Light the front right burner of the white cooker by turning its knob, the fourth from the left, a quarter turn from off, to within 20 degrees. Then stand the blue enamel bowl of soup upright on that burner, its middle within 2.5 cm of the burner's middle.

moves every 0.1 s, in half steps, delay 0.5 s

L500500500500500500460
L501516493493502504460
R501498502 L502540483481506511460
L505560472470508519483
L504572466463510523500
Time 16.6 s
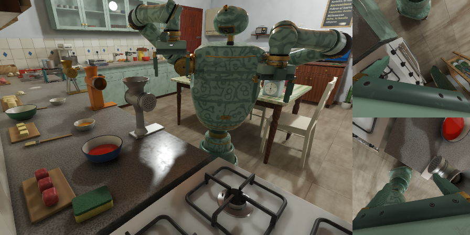C523 R497535439500600500400500503110e457479499 L585554413501600500600499496110e653506439

L503576464457514526500
L503574464456514527500
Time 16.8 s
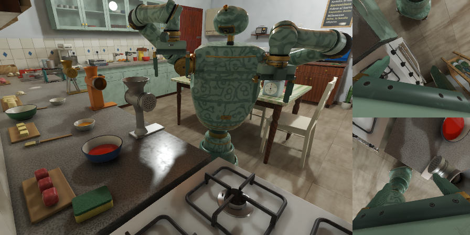C523 R497536439500600500400500503110e457479499 L585554413500600499600500496092e653506439

L503574464456512527500
L504574466456512527500
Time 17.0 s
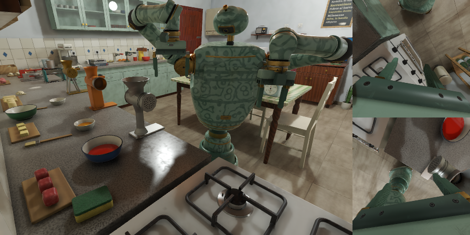C523 R496535439500600500400500503110e457479499 L585560410495599491600504493060e656510438

L504572466457514526500
L505572468457514526500
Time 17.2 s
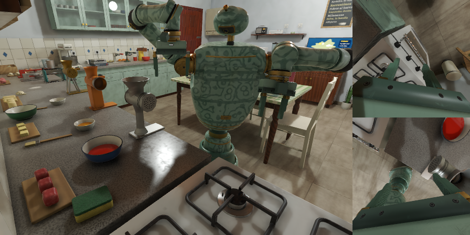C523 R497535439500600500400500503110e457479499 L586568406485596476598512487060e663520438

L505570468456512527500
L506570469456512527500
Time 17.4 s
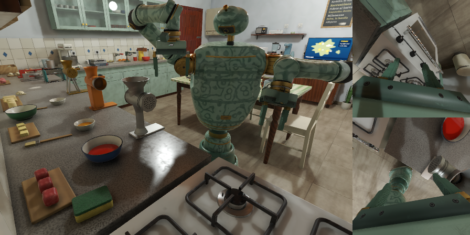C523 R497535439500600500400500503110e457479499 L586577402473589462596520480060e669531440

L506570469456514527500
L505570472454514528500
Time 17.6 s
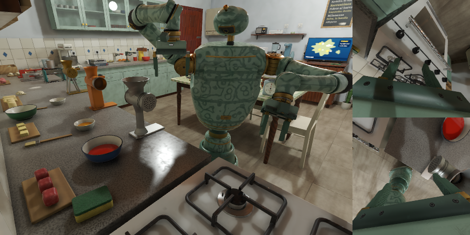C523 R497535439500600500400500503110e457479499 L586585398463578450592526471060e675543445

L504570475454514528500
L505572476456514527500
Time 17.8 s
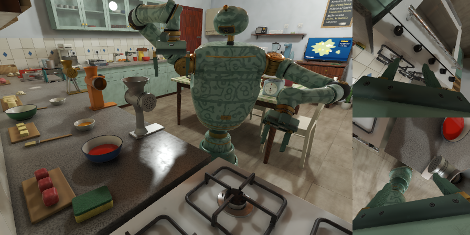C523 R497535439500600500400500503110e457479499 L586592394453565441588530462060e680553451

L509572479462512522500
R498500501 L510566485472508516500
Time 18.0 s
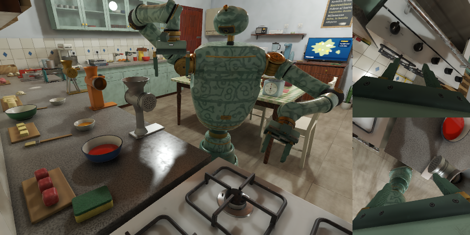C523 R497535439500600500400500503110e457479499 L586600391444550434583532454060e683563458

L507546492482504513500
hold
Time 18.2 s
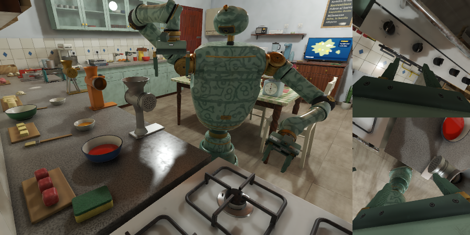C523 R497535439500600500400500503110e457479499 L587607387435531430576532444060e682574465

L502502499
hold
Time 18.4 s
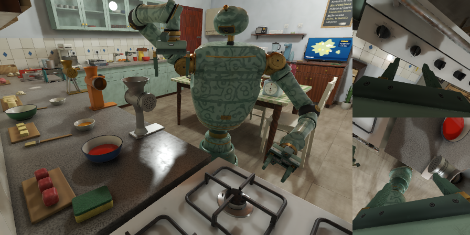C523 R497535439500600500400500503110e457479499 L587614384429513430570529434060e675588475

hold
L489498493
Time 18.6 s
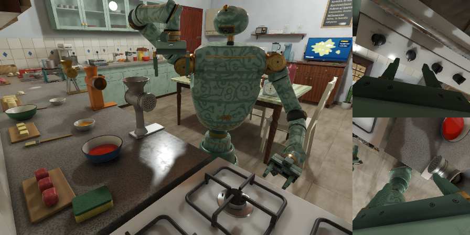C523 R497535439500600500400500503110e457479499 L588621383427502432566526430060e665597481

L472494479
L461492467
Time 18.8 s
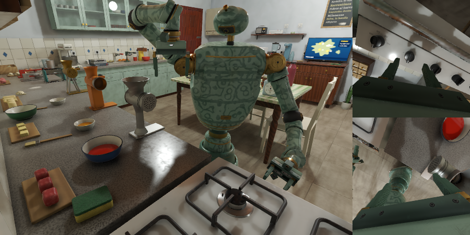C523 R497535439500600500400500503110e457479499 L588622383427500432566526429060e661599482

L456492463
L459494464
L464496470
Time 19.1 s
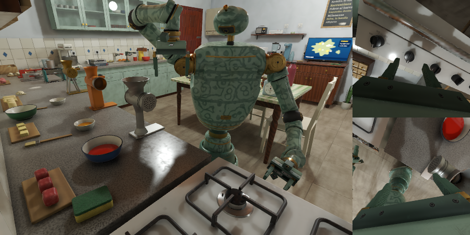C523 R497535439500600500400500503110e457479499 L588622383427500432566526429060e661599482

L475498480
hold
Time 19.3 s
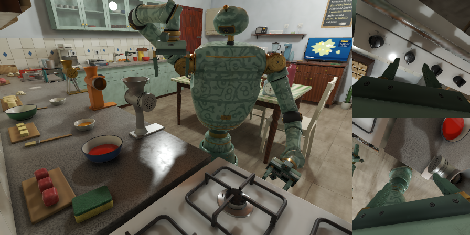C523 R497535439500600500400500503110e457479499 L586621380427500432566526429060e658599479

hold
L503498501500500500460
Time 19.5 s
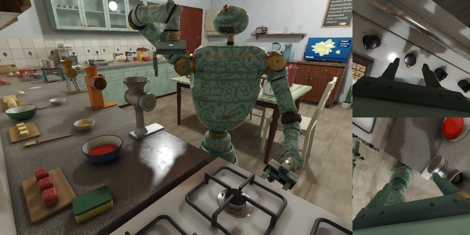C523 R496535439500600500400500503110e457479499 L581621376427500432566526429060e654599475

L500500500500500500460
L500500500500500500460
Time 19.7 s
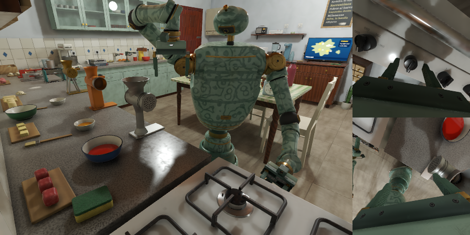C523 R496535439500600500400500503110e457479499 L576620372427500432566526429060e649598471

L502500499500498500464
hold
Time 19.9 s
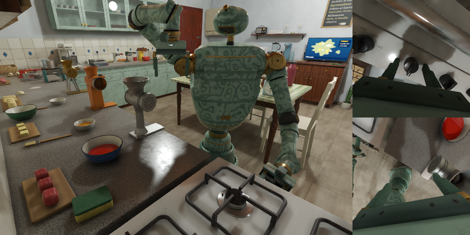C523 R496536439500600500400500503110e457479499 L575620371427500432566526429060e648598470

hold
L502500499483500482500
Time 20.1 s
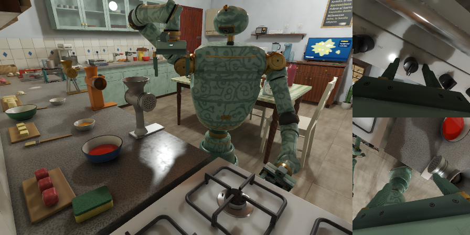C523 R497535439500600500400500503110e457479499 L575620371427500432566526429055e648598470

L502500499461500464500
L500500500447500452500
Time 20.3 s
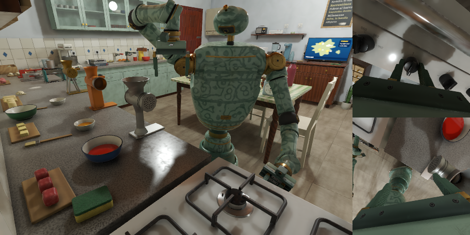C523 R496535439500600500400500503110e457479499 L575620371427500432566526429036e648598470

L500500500437500441500
L500500500431500435500
L500500500428500433500
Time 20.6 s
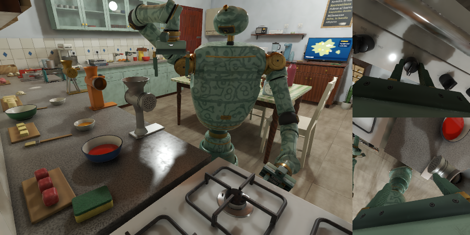C523 R496535439500600500400500503110e457479499 L575620371427500432566526429036e648598470

L500500500429500435500
L500500500430500436500
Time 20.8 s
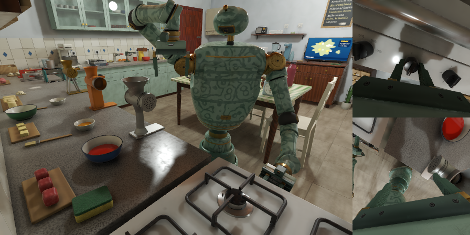C523 R496535439500600500400500503110e457479499 L575620371427500432568507427036e647598471

L500500500442500446500
L500500500453500458500
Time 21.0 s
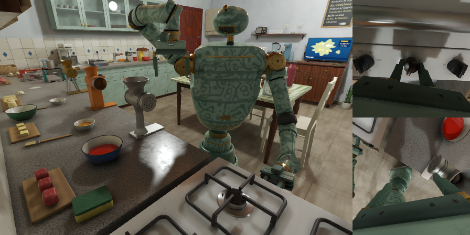C523 R496535439500600500400500503110e457479499 L575620371427500432566475429036e646599471

L500500500472500475500
hold
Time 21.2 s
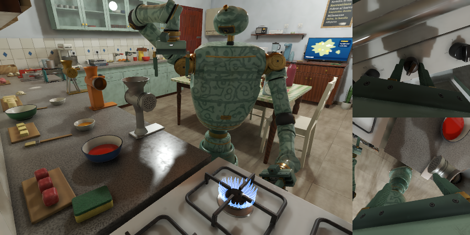C523 R496535439500600500400500503110e457479499 L575620371427500432555441441036e644600472

hold
L500502500500500500524
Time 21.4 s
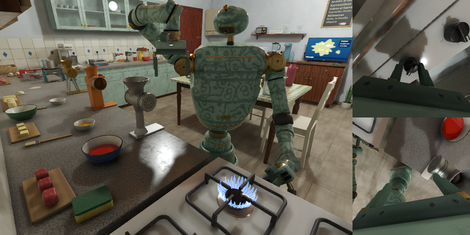C523 R496535439500600500400500503110e457479499 L575620371427500432537416461036e643600473

hold
hold
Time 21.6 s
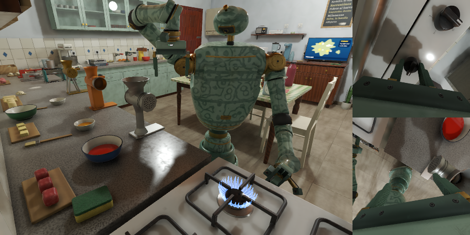C523 R496535439500600500400500503110e457479499 L575620371427500432521405477036e642601474

hold
R501498502500500500460 L503498505
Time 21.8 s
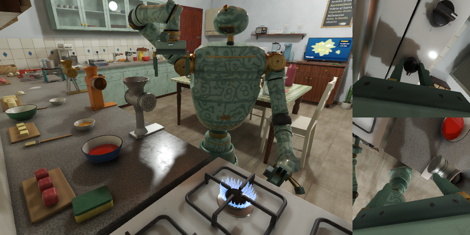C523 R496535439500600500400500503110e457479499 L575620371427500432518403481036e642601474

R501500502500500500460 L521498520
R501500502500500500460 L543498540500500500540
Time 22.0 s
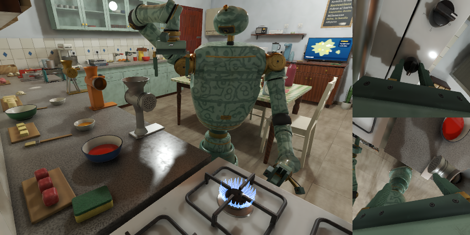C523 R496535439500600500400500503110e457479499 L575620371427500432517403482045e641601474

R501498502500500500468 L559498556500500500540
L570496566501500502532
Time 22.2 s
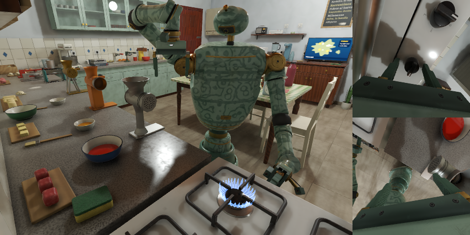C523 R496535439500600500400500503110e457479499 L575620371427500432517403482060e641601474

L566496564
L555498552
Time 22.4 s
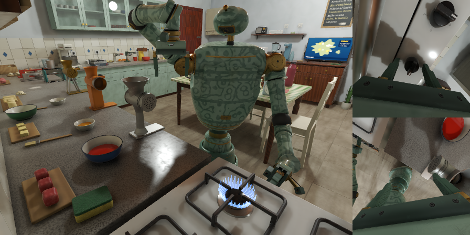C523 R496535439500600500400500503092e457479499 L576620372427500432518403481060e642601474

R500500500 L532498528
L509498508
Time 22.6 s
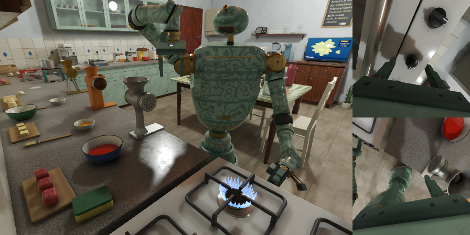C523 R497536439500600501400500503053e457479499 L582620377427500432517403481093e647602479

hold
hold
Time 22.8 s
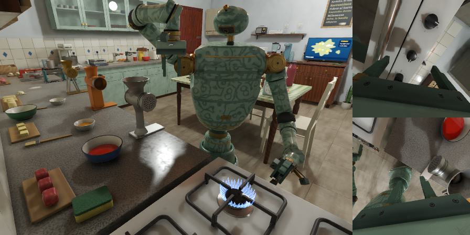C523 R497535439500600501400500503045e457479499 L590620385427500431518404481110e655603486

hold
hold
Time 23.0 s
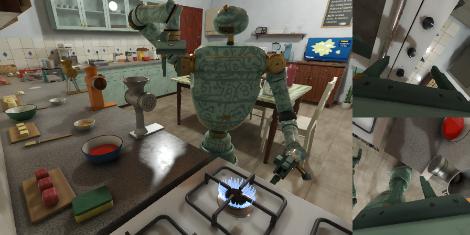C523 R497535439500600501400500503045e457479499 L595620390427500431518404481110e660603492

hold
R501498502
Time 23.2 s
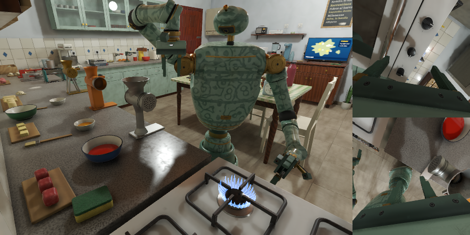C523 R497535439500600501400500503045e457479499 L595620390427500431518404481110e661603494

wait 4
R499490503e502490503 L501490502e502490499
R500476504e501476506 L501474502e503474498
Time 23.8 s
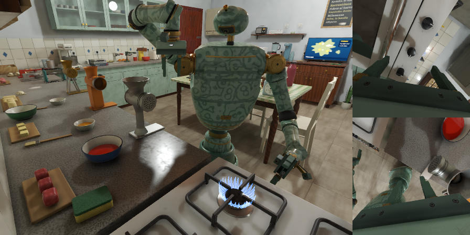C523 R497535439500600501400500503045e457479499 L595620390427500432518404481110e661603494

R500460504498500501500e499466503 L501460502497500499500e503460498
R501450502e496466500 L503450501e505452497
R500448500e495468498 L502446499e508450498
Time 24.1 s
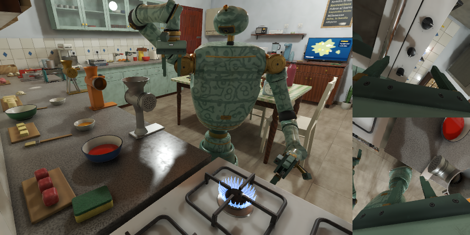C523 R497535439500600501400500503045e457479499 L595620390427500432518404481110e661603494

R500454500e494470497 L500452500e505452497
R500458500e493472495 L500458500e500454500
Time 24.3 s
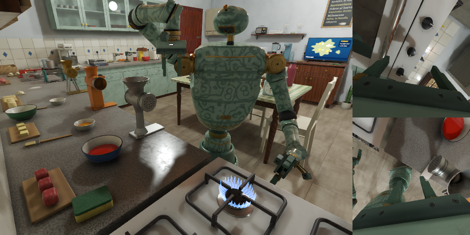C523 R497535439500600501400500503045e457478500 L595619390427500432518404481110e661602494

R501460502e490476494 L498462501e497456499
R501460502e488480491 L498460501e499456498
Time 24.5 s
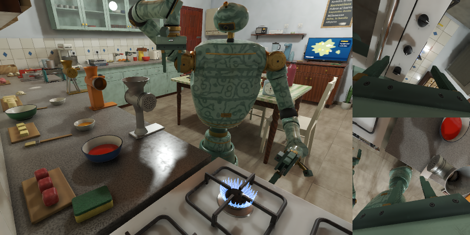C523 R497530440499600500400499503045e457474500 L595615390427499432518403482110e662598493

R500462500e486486487 L501462502e500456500
R499460498e492476493 L503460501e500456500
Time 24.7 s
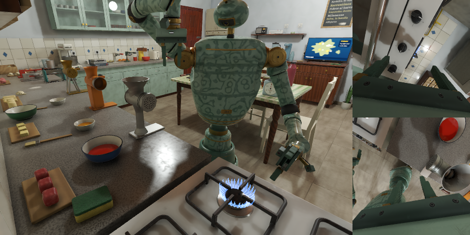C523 R497524440499600500400499503045e456470500 L595609390427499432518403482110e663592493

R497466499499502498500e502460503 L500466500e497458499
R498476501e501462506 L500478500502500499500e492464498
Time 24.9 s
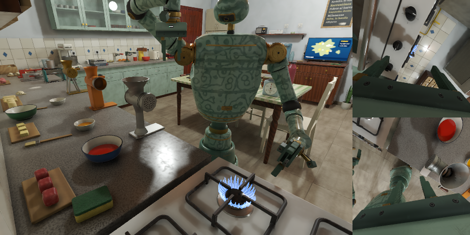C523 R497519440499600500400499503045e456467499 L595604390427499432518403482110e663587493

R498492501e501482502 Le495482498
R499500498500500500500 L500500500
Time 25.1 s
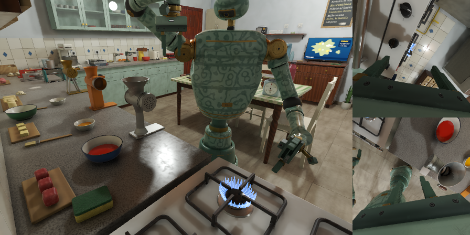C523 R497515440499600500400499503045e455465498 L595600390427499432518403482110e663582493

R500500500
hold
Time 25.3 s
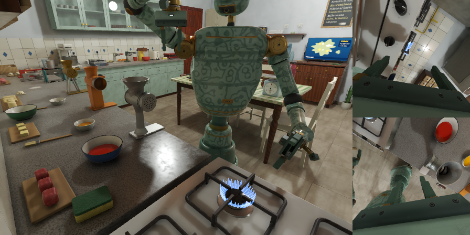C523 R497510440499600500400499503045e454462497 L595595390427499432518403482110e663577493

hold
hold
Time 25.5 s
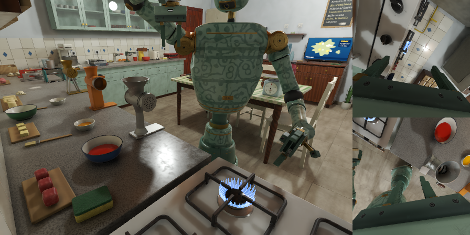C523 R497508440500600500400500504045e454458498 L595593390427500432518403481110e662573493

R495498498500502500500
R485496494499506498500
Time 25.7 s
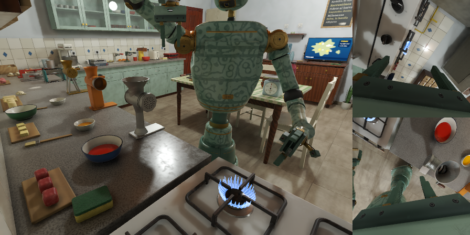C523 R496508440500600500400500504045e454457498 L595593390427500432518403481110e662573493

R474496494497512495500
R459496493494518494500e488506523
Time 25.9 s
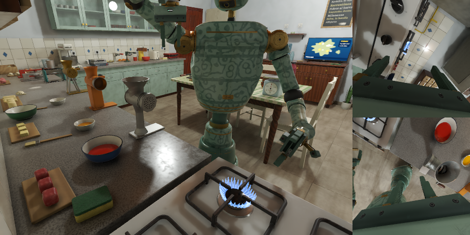C523 R496508440500600500400500504045e454457498 L595593390427500432517403481110e662573493

R447496491493524492500e487504530
R435496491494528490500e482512533
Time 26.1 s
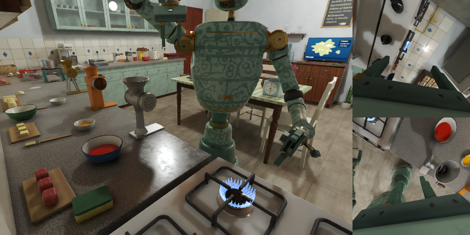C523 R496508440500600500400500504045e454457498 L595593390427500432517403481110e662573493

R422500491493532488500e478520538
R412506495493534488500e477526541
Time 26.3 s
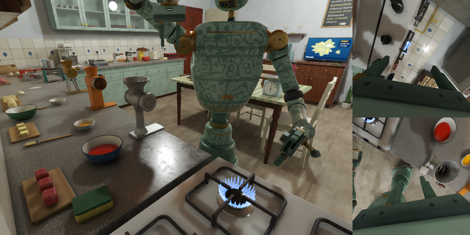C523 R495507439500600499400500506045e453458499 L595593390427500432517403481110e662573493

R402512498492538486500e475532544
R395520502492540482500e474538543
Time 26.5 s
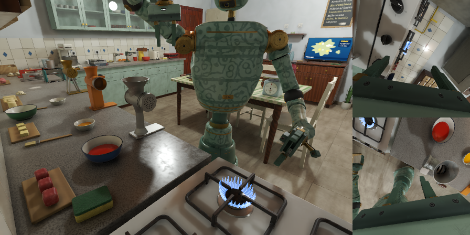C523 R491507438503600497401503512045e452459501 L595593390427500432517403481110e662573493

R393532506494542481500e473546541
R395548509495542480500e474552535
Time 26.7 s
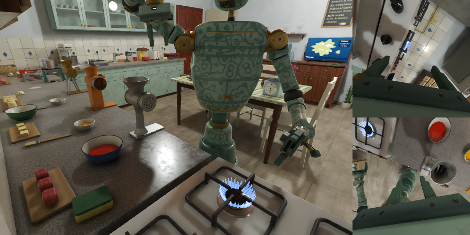C523 R484507437507600495403508523045e449460505 L595593390427500432517403481110e662573493

R398562511497542479500e475558533
R408574513499540478500e477562524
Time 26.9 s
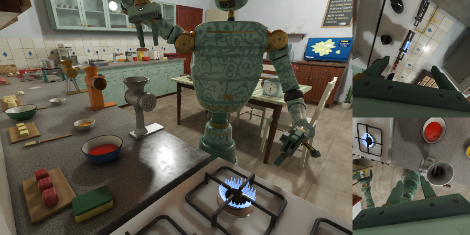C523 R474508436511599491407514535045e447463509 L595593390427500432517403481110e662573493

R417588512501536477500e479568516
R430598510504532479500e484570509
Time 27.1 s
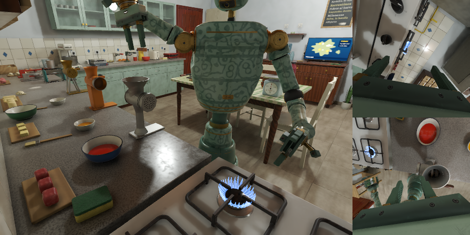C523 R463510436517598486415522548045e444467514 L595593390427500432517403481110e662573493

R446606505505530481500e486568496 L500500500
R462608501506526483500e490564490
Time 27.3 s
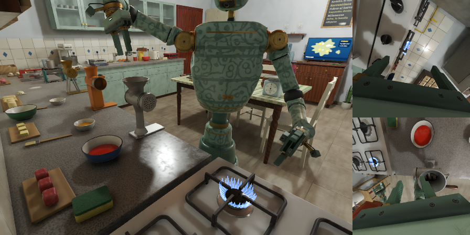C523 R451515436523595481426530561045e440474518 L595593390427500432517403481110e662573493

R475608496510522485500e494560481
R484604493512518489500e496552472
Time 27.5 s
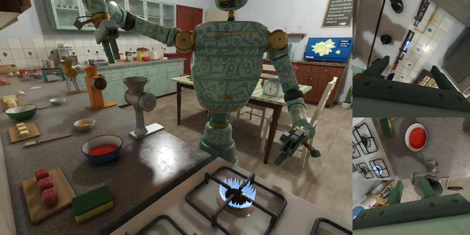C523 R441523437528593476439536571045e438481521 L595593390427500432517403481110e662573493

R493600488511514491500
R498588485510512494500e501546465
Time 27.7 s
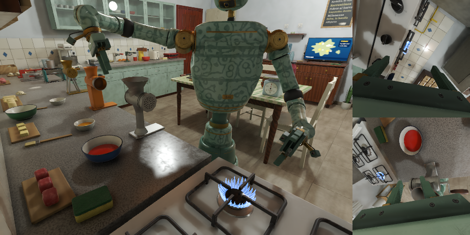C523 R435531438532591474449540576045e436489522 L595593390427500432517403481110e662573493

R505578484511508499500e504534466
R506564483510506501500e504520463
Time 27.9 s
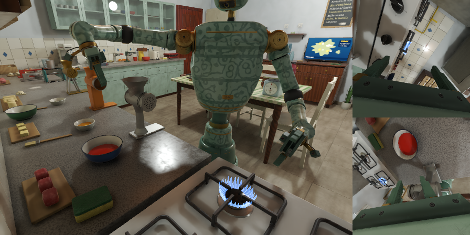C523 R428546438537589472463542583045e435496521 L595593390427500432517403481110e662573493

R504556482508504502500e506518462
R502544483507502505500e507516468
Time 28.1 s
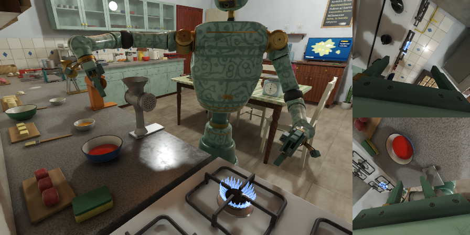C523 R427558437540588474471539587045e434502518 L595593390427500432517403481110e662573493

R502536487507502505500e506512469
R500528488507500505500e509506474
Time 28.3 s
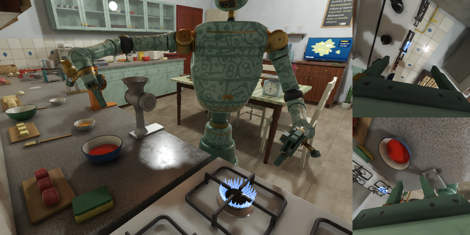C523 R427568435541588476476536590045e435508514 L595593390427500432517403481110e662573493

R499520489506500506500e507504480
R501512493e504502486
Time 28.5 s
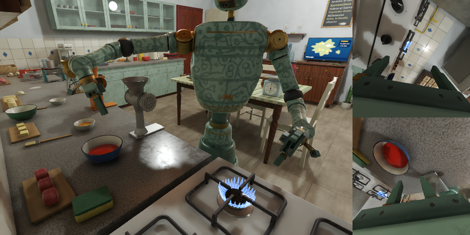C523 R427574434541588477478534591045e435510509 L595593390427500432517403481110e662573493

R500506496501500502500e503500494
hold
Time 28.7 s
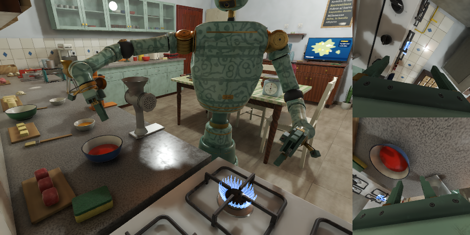C523 R428581431539590480479530593045e436512505 L595593390427500432517403481110e662573493

hold
hold
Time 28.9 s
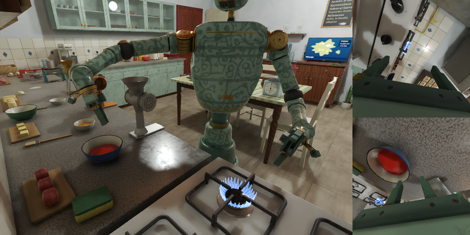C523 R428584430538591483478527594045e437513502 L595593390427500432517403481110e662573493

R500516496
R501534490
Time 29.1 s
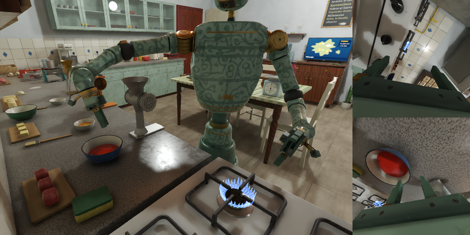C523 R428586429536592484478525594045e438513500 L595593390427500432517403481110e662573493

R502544487501500502500
R502546487
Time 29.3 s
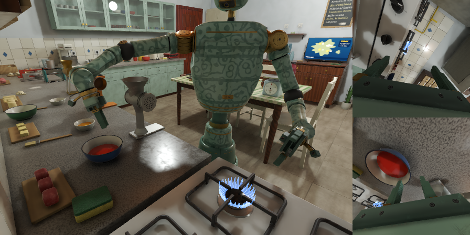C523 R427586429536592484478525594045e438514500 L595593390427500432517403481110e662573493

R503542489
R502534492
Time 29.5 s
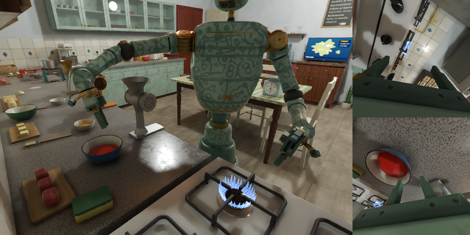C523 R427586428536592484478525594045e438514500 L595593390427500432517403481110e662573493

R502520496
hold
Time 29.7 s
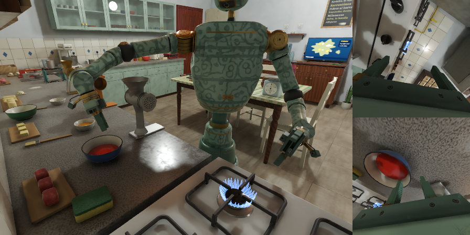C523 R428590427536592484478525594045e439516497 L595593390427500432517403481110e662573493

hold
R498498501500500500460
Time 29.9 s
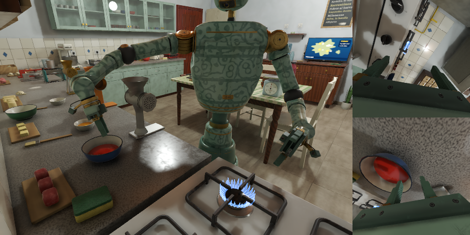C523 R428595426535592484478525594045e440518494 L595593390427500432517403481110e662573493

R498500501500500500460
R500500500500500500470
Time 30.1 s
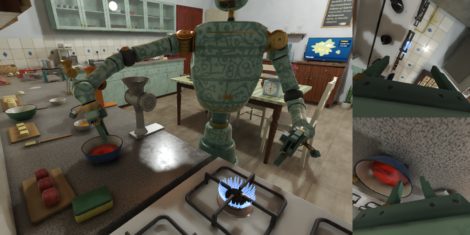C523 R428599425535592484478525594045e442521492 L595593390427500432517403481110e662573493

hold
hold
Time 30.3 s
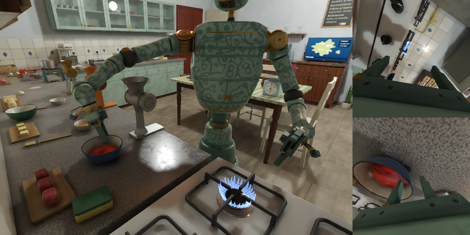C523 R428600425535592484478525594045e442521492 L595593390427500432517403481110e662573493

hold
hold
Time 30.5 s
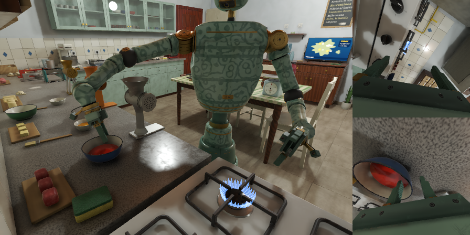C523 R428600425535592484478525594030e442521491 L595593390427500432517403481110e662573493

R501500502
hold
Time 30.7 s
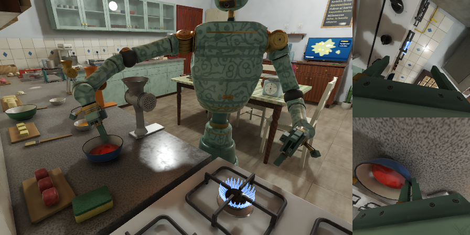C523 R428600424535592484478525594006e442521491 L595593390427500432517403481110e662573493

hold
R501488502500500500500
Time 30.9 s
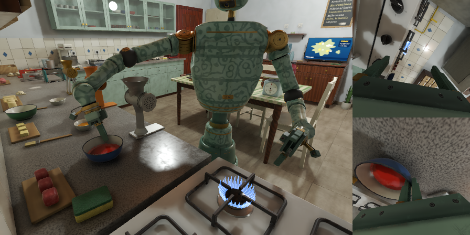C523 R428600424535592483477526594006e442521492 L595593390427500432517403481110e662573493

R501476502
R500464500497500499500
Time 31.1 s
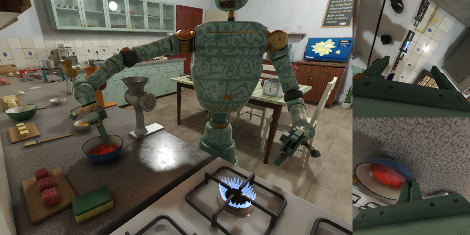C523 R428600424535592483477526594006e442521492 L595593390427500432517403481110e662573493

R501454497492500498500
R502456499492500498500
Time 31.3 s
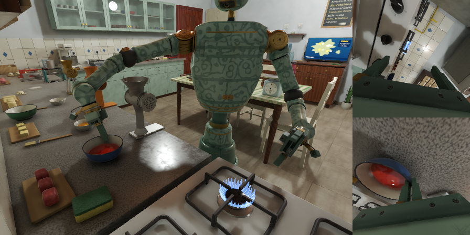C523 R428600424535592483478526594006e442521492 L595593390427500432517403481110e662573493

R500464500
R499478498
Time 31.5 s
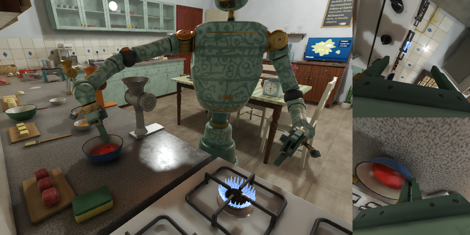C523 R428600424535592483477526594005e441521493 L595593390427500432517403481110e662573493

R500492500497500499500
hold
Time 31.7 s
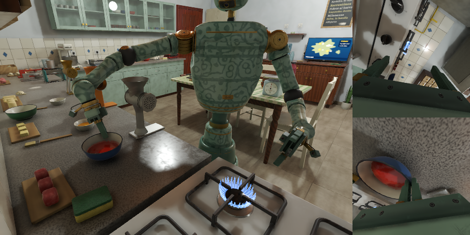C523 R428596425535592483478526594005e440519494 L595593390427500432517403481110e662573493

hold
R505494497497500499500
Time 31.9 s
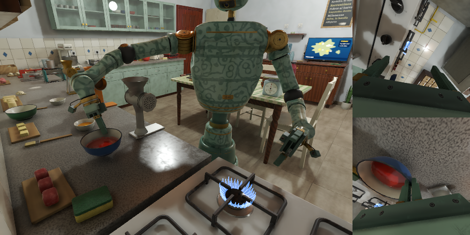C523 R428591425536591481478528593005e439517496 L595593390427500432517403481110e662573493

R511488491
R518480487
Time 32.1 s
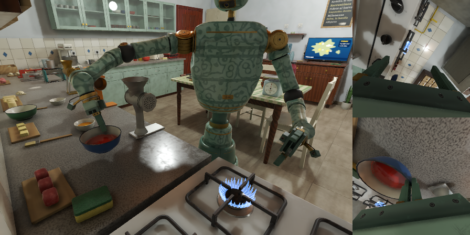C523 R428589424536591480478529593005e439516497 L595593390427500432517403481110e662573493

R526474481
R540466473
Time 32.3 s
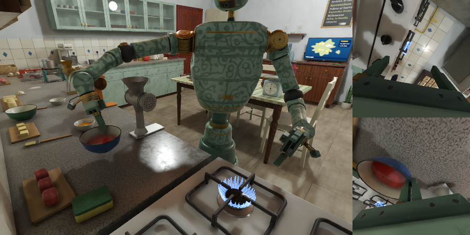C523 R428589424536591480478529593005e439516497 L595593390427500432517403481110e662573493

R550460467
R563450457
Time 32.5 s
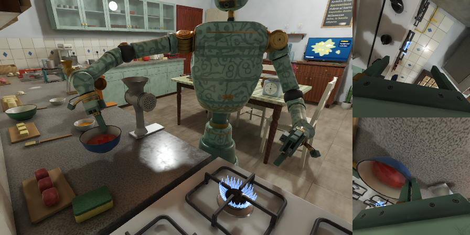C523 R428589424536591480478530593005e439516497 L595593390427500432517403481110e662573493

R572448452
R579448448
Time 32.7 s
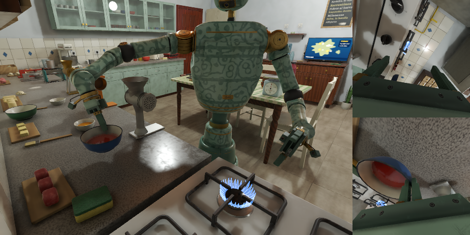C523 R430587423536591480478530593005e439515498 L595593390427500432517403481110e662573493

R583452448498500497500
R587458446
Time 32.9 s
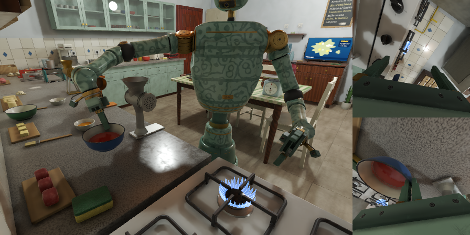C523 R434584420536591480478530593005e439514497 L595593390427500432517403481110e662573493

R588464448e519490452
R593470450
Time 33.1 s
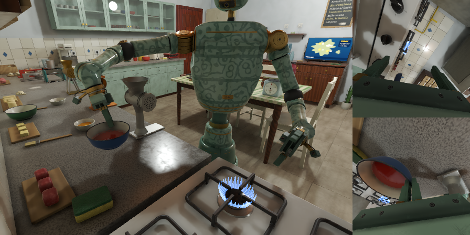C523 R441578415536591480478529593005e439513496 L595593390427500432517403481110e662573493

R594476451
R597486452
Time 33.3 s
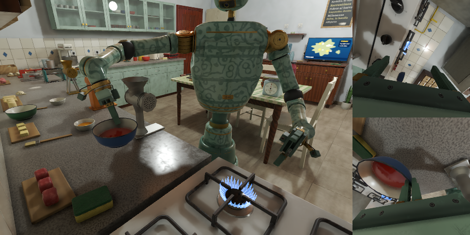C523 R450573410536591480478529593005e440512492 L595593390427500432517403481110e662573493

R597494452
R596500455
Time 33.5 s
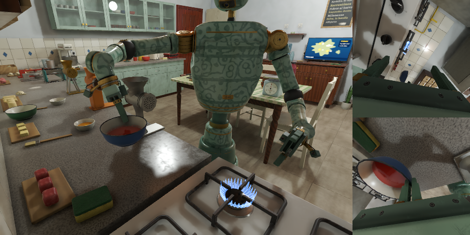C523 R459569404536591479478530593005e442512488 L595593390427500432517403481110e662573493

R599502456
R597506456
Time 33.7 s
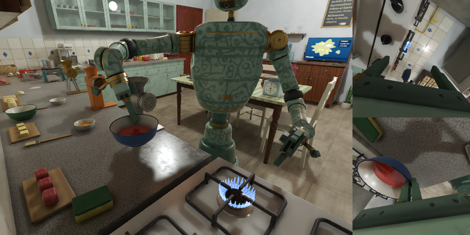C523 R470565398536591480478530593005e445511482 L595593390427500432517403481110e662573493

R596512455
R594518456
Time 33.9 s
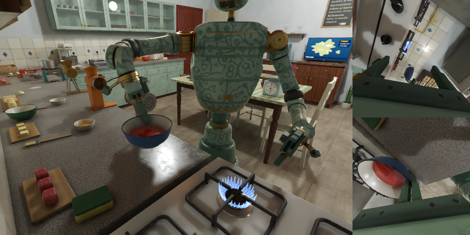C523 R481564393536591479478530593005e448511476 L595593390427500432517403481110e662573493

R594522456
R591526458
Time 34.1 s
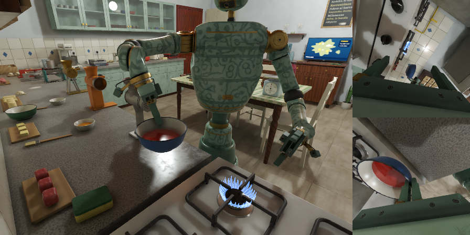C523 R492564388536591479478530593005e453512470 L595593390427500432517403481110e662573493

R589530459
R576534464
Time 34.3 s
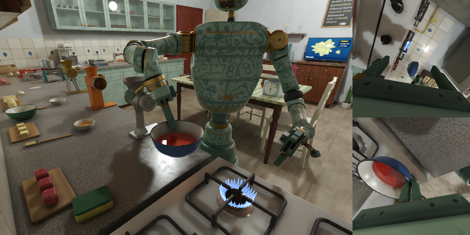C523 R503565383536591479478530593005e460513464 L595593390427500432517403481110e662573493

R564538471
R542544481
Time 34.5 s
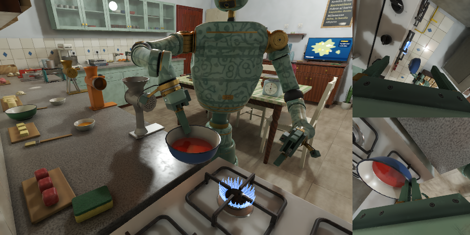C523 R511567379537591479478530593005e467514457 L595593390427500432517403481110e662573493

R525548488498500501500
R510540494
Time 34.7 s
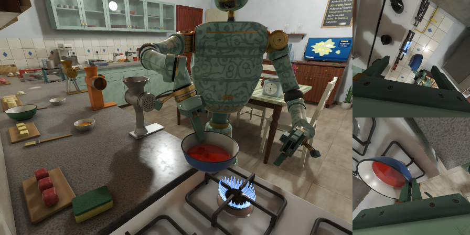C523 R524570373537591479478530593005e477516452 L595593390427500432517403481110e662573493

R503530498
R498520501
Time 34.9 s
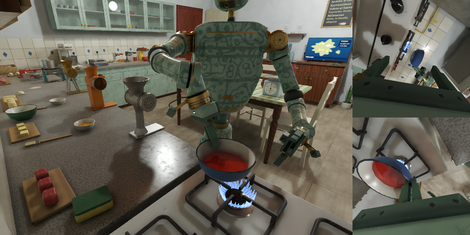C523 R533574369537591479478530593005e486517448 L595593390427500432517403481110e662573493

R498512501
hold
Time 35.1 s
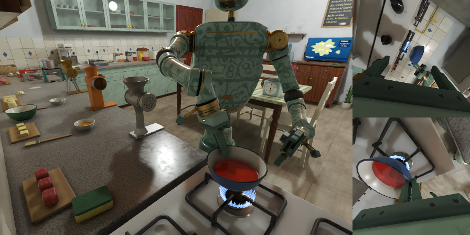C523 R539579367537591479478530593005e494520446 L595593390427500432517403481110e662573493

hold
R499506503504500500531
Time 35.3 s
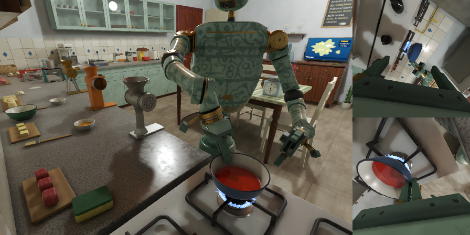C523 R540584366536591479478530593005e498522446 L595593390427500432517403481110e662573493

hold
hold
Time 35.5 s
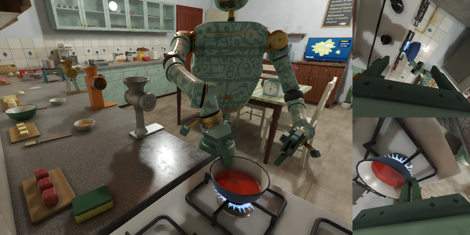C523 R540586366536591479478531593005e499523446 L595593390427500432517403481110e662573493

R500500500
R499494503
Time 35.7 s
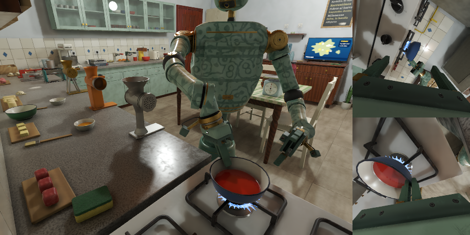C523 R540587366536591478478532592005e499524446 L595593390427500432517403481110e662573493

R498470508
R494446515500500500540
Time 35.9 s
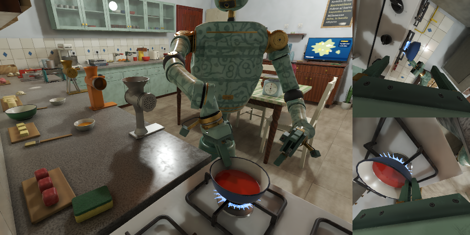C523 R540587366536591478478531593007e500523446 L595593390427500432517403481110e662573493

R492428530500500500540
R492420546500500500540
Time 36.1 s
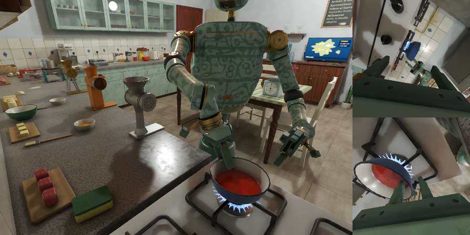C523 R540588366536591479478530593036e500524446 L595593390427500432517403481110e662573493

R489428566500500500534
R487440579
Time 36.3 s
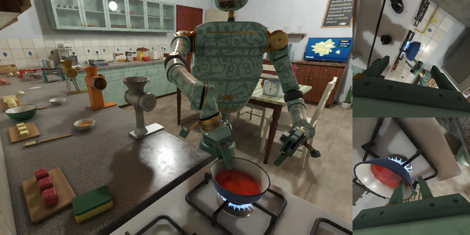C523 R540587366536591480478530593036e500524446 L595593390427500432517403481110e662573493

R490454575
R491466565
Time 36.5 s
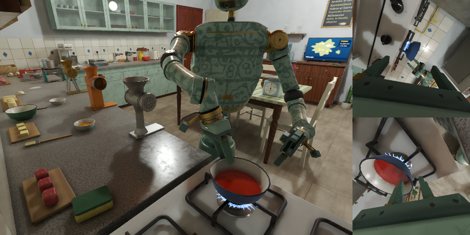C523 R540582367536591479478530593054e495521446 L595593390427500432517403481110e662573493

R495482540
hold
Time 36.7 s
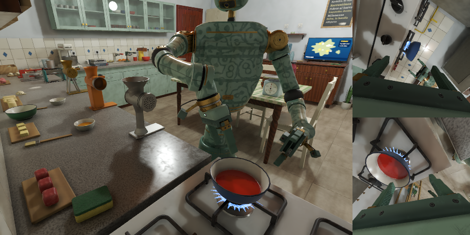C523 R539573372536591479478530593094e485517448 L595593390427500432517403481110e662573493

hold
hold
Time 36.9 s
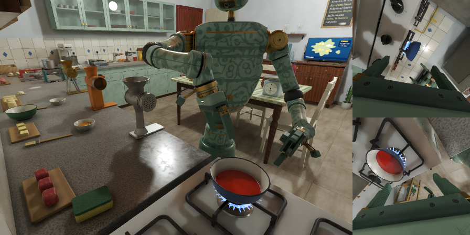C523 R537566381536591478478531593110e476513452 L595593390427500432517403481110e662573493

R501498502
hold
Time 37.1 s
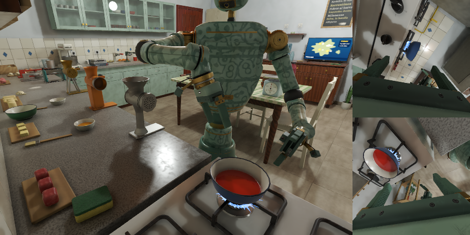C523 R536562388536591478478531593110e469512456 L595593390427500432517403481110e662573493

hold
hold
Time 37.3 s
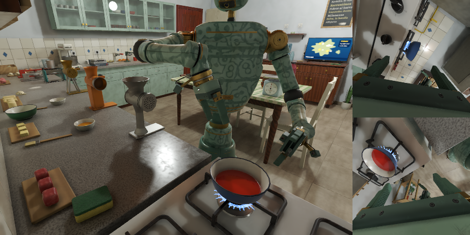C523 R536562390536591479478530593110e468511456 L595593390427500432517403481110e662573493

hold
hold
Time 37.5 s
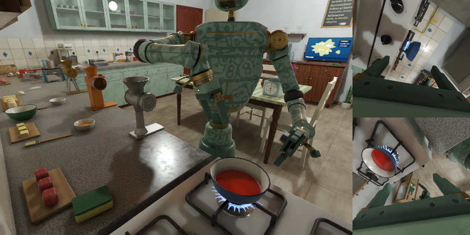C523 R536562390536591479478530593110e468511456 L595593390427500432517403481110e662573493

hold
hold
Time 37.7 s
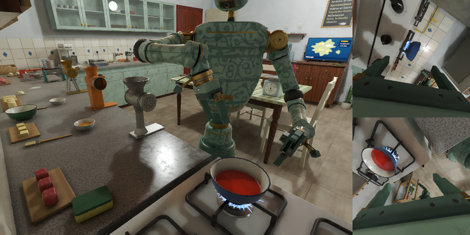C523 R536562390536591479478530593110e468511456 L595593390427500432517403481110e662573493

hold
hold
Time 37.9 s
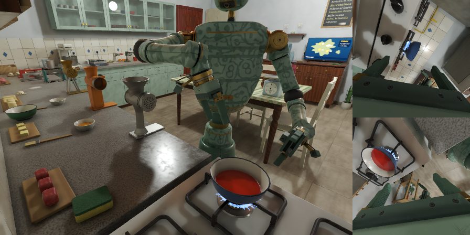C523 R536562390536591479478530593110e468511456 L595593390427500432517403481110e662573493

hold
hold
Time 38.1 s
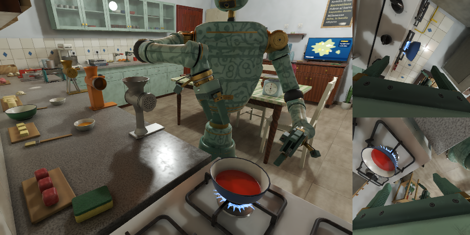C523 R536562390536591479478530593110e469511456 L595593390427500432517403481110e662573493

hold
hold
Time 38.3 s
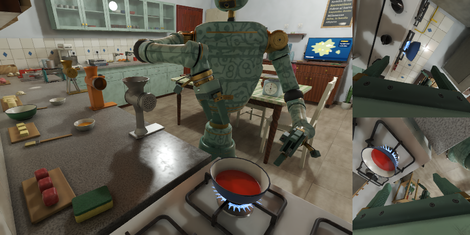C523 R536562390536591479478530593110e469511456 L595593390427500432517403481110e662573493

hold
hold
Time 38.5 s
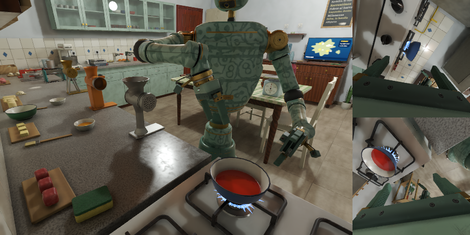C523 R536562390536591479478530593110e469511456 L595593390427500432517403481110e662573493

hold
hold
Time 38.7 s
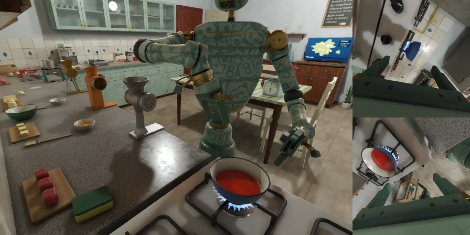C523 R536562390536591479478530593110e469511456 L595593390427500432517403481110e662573493

done
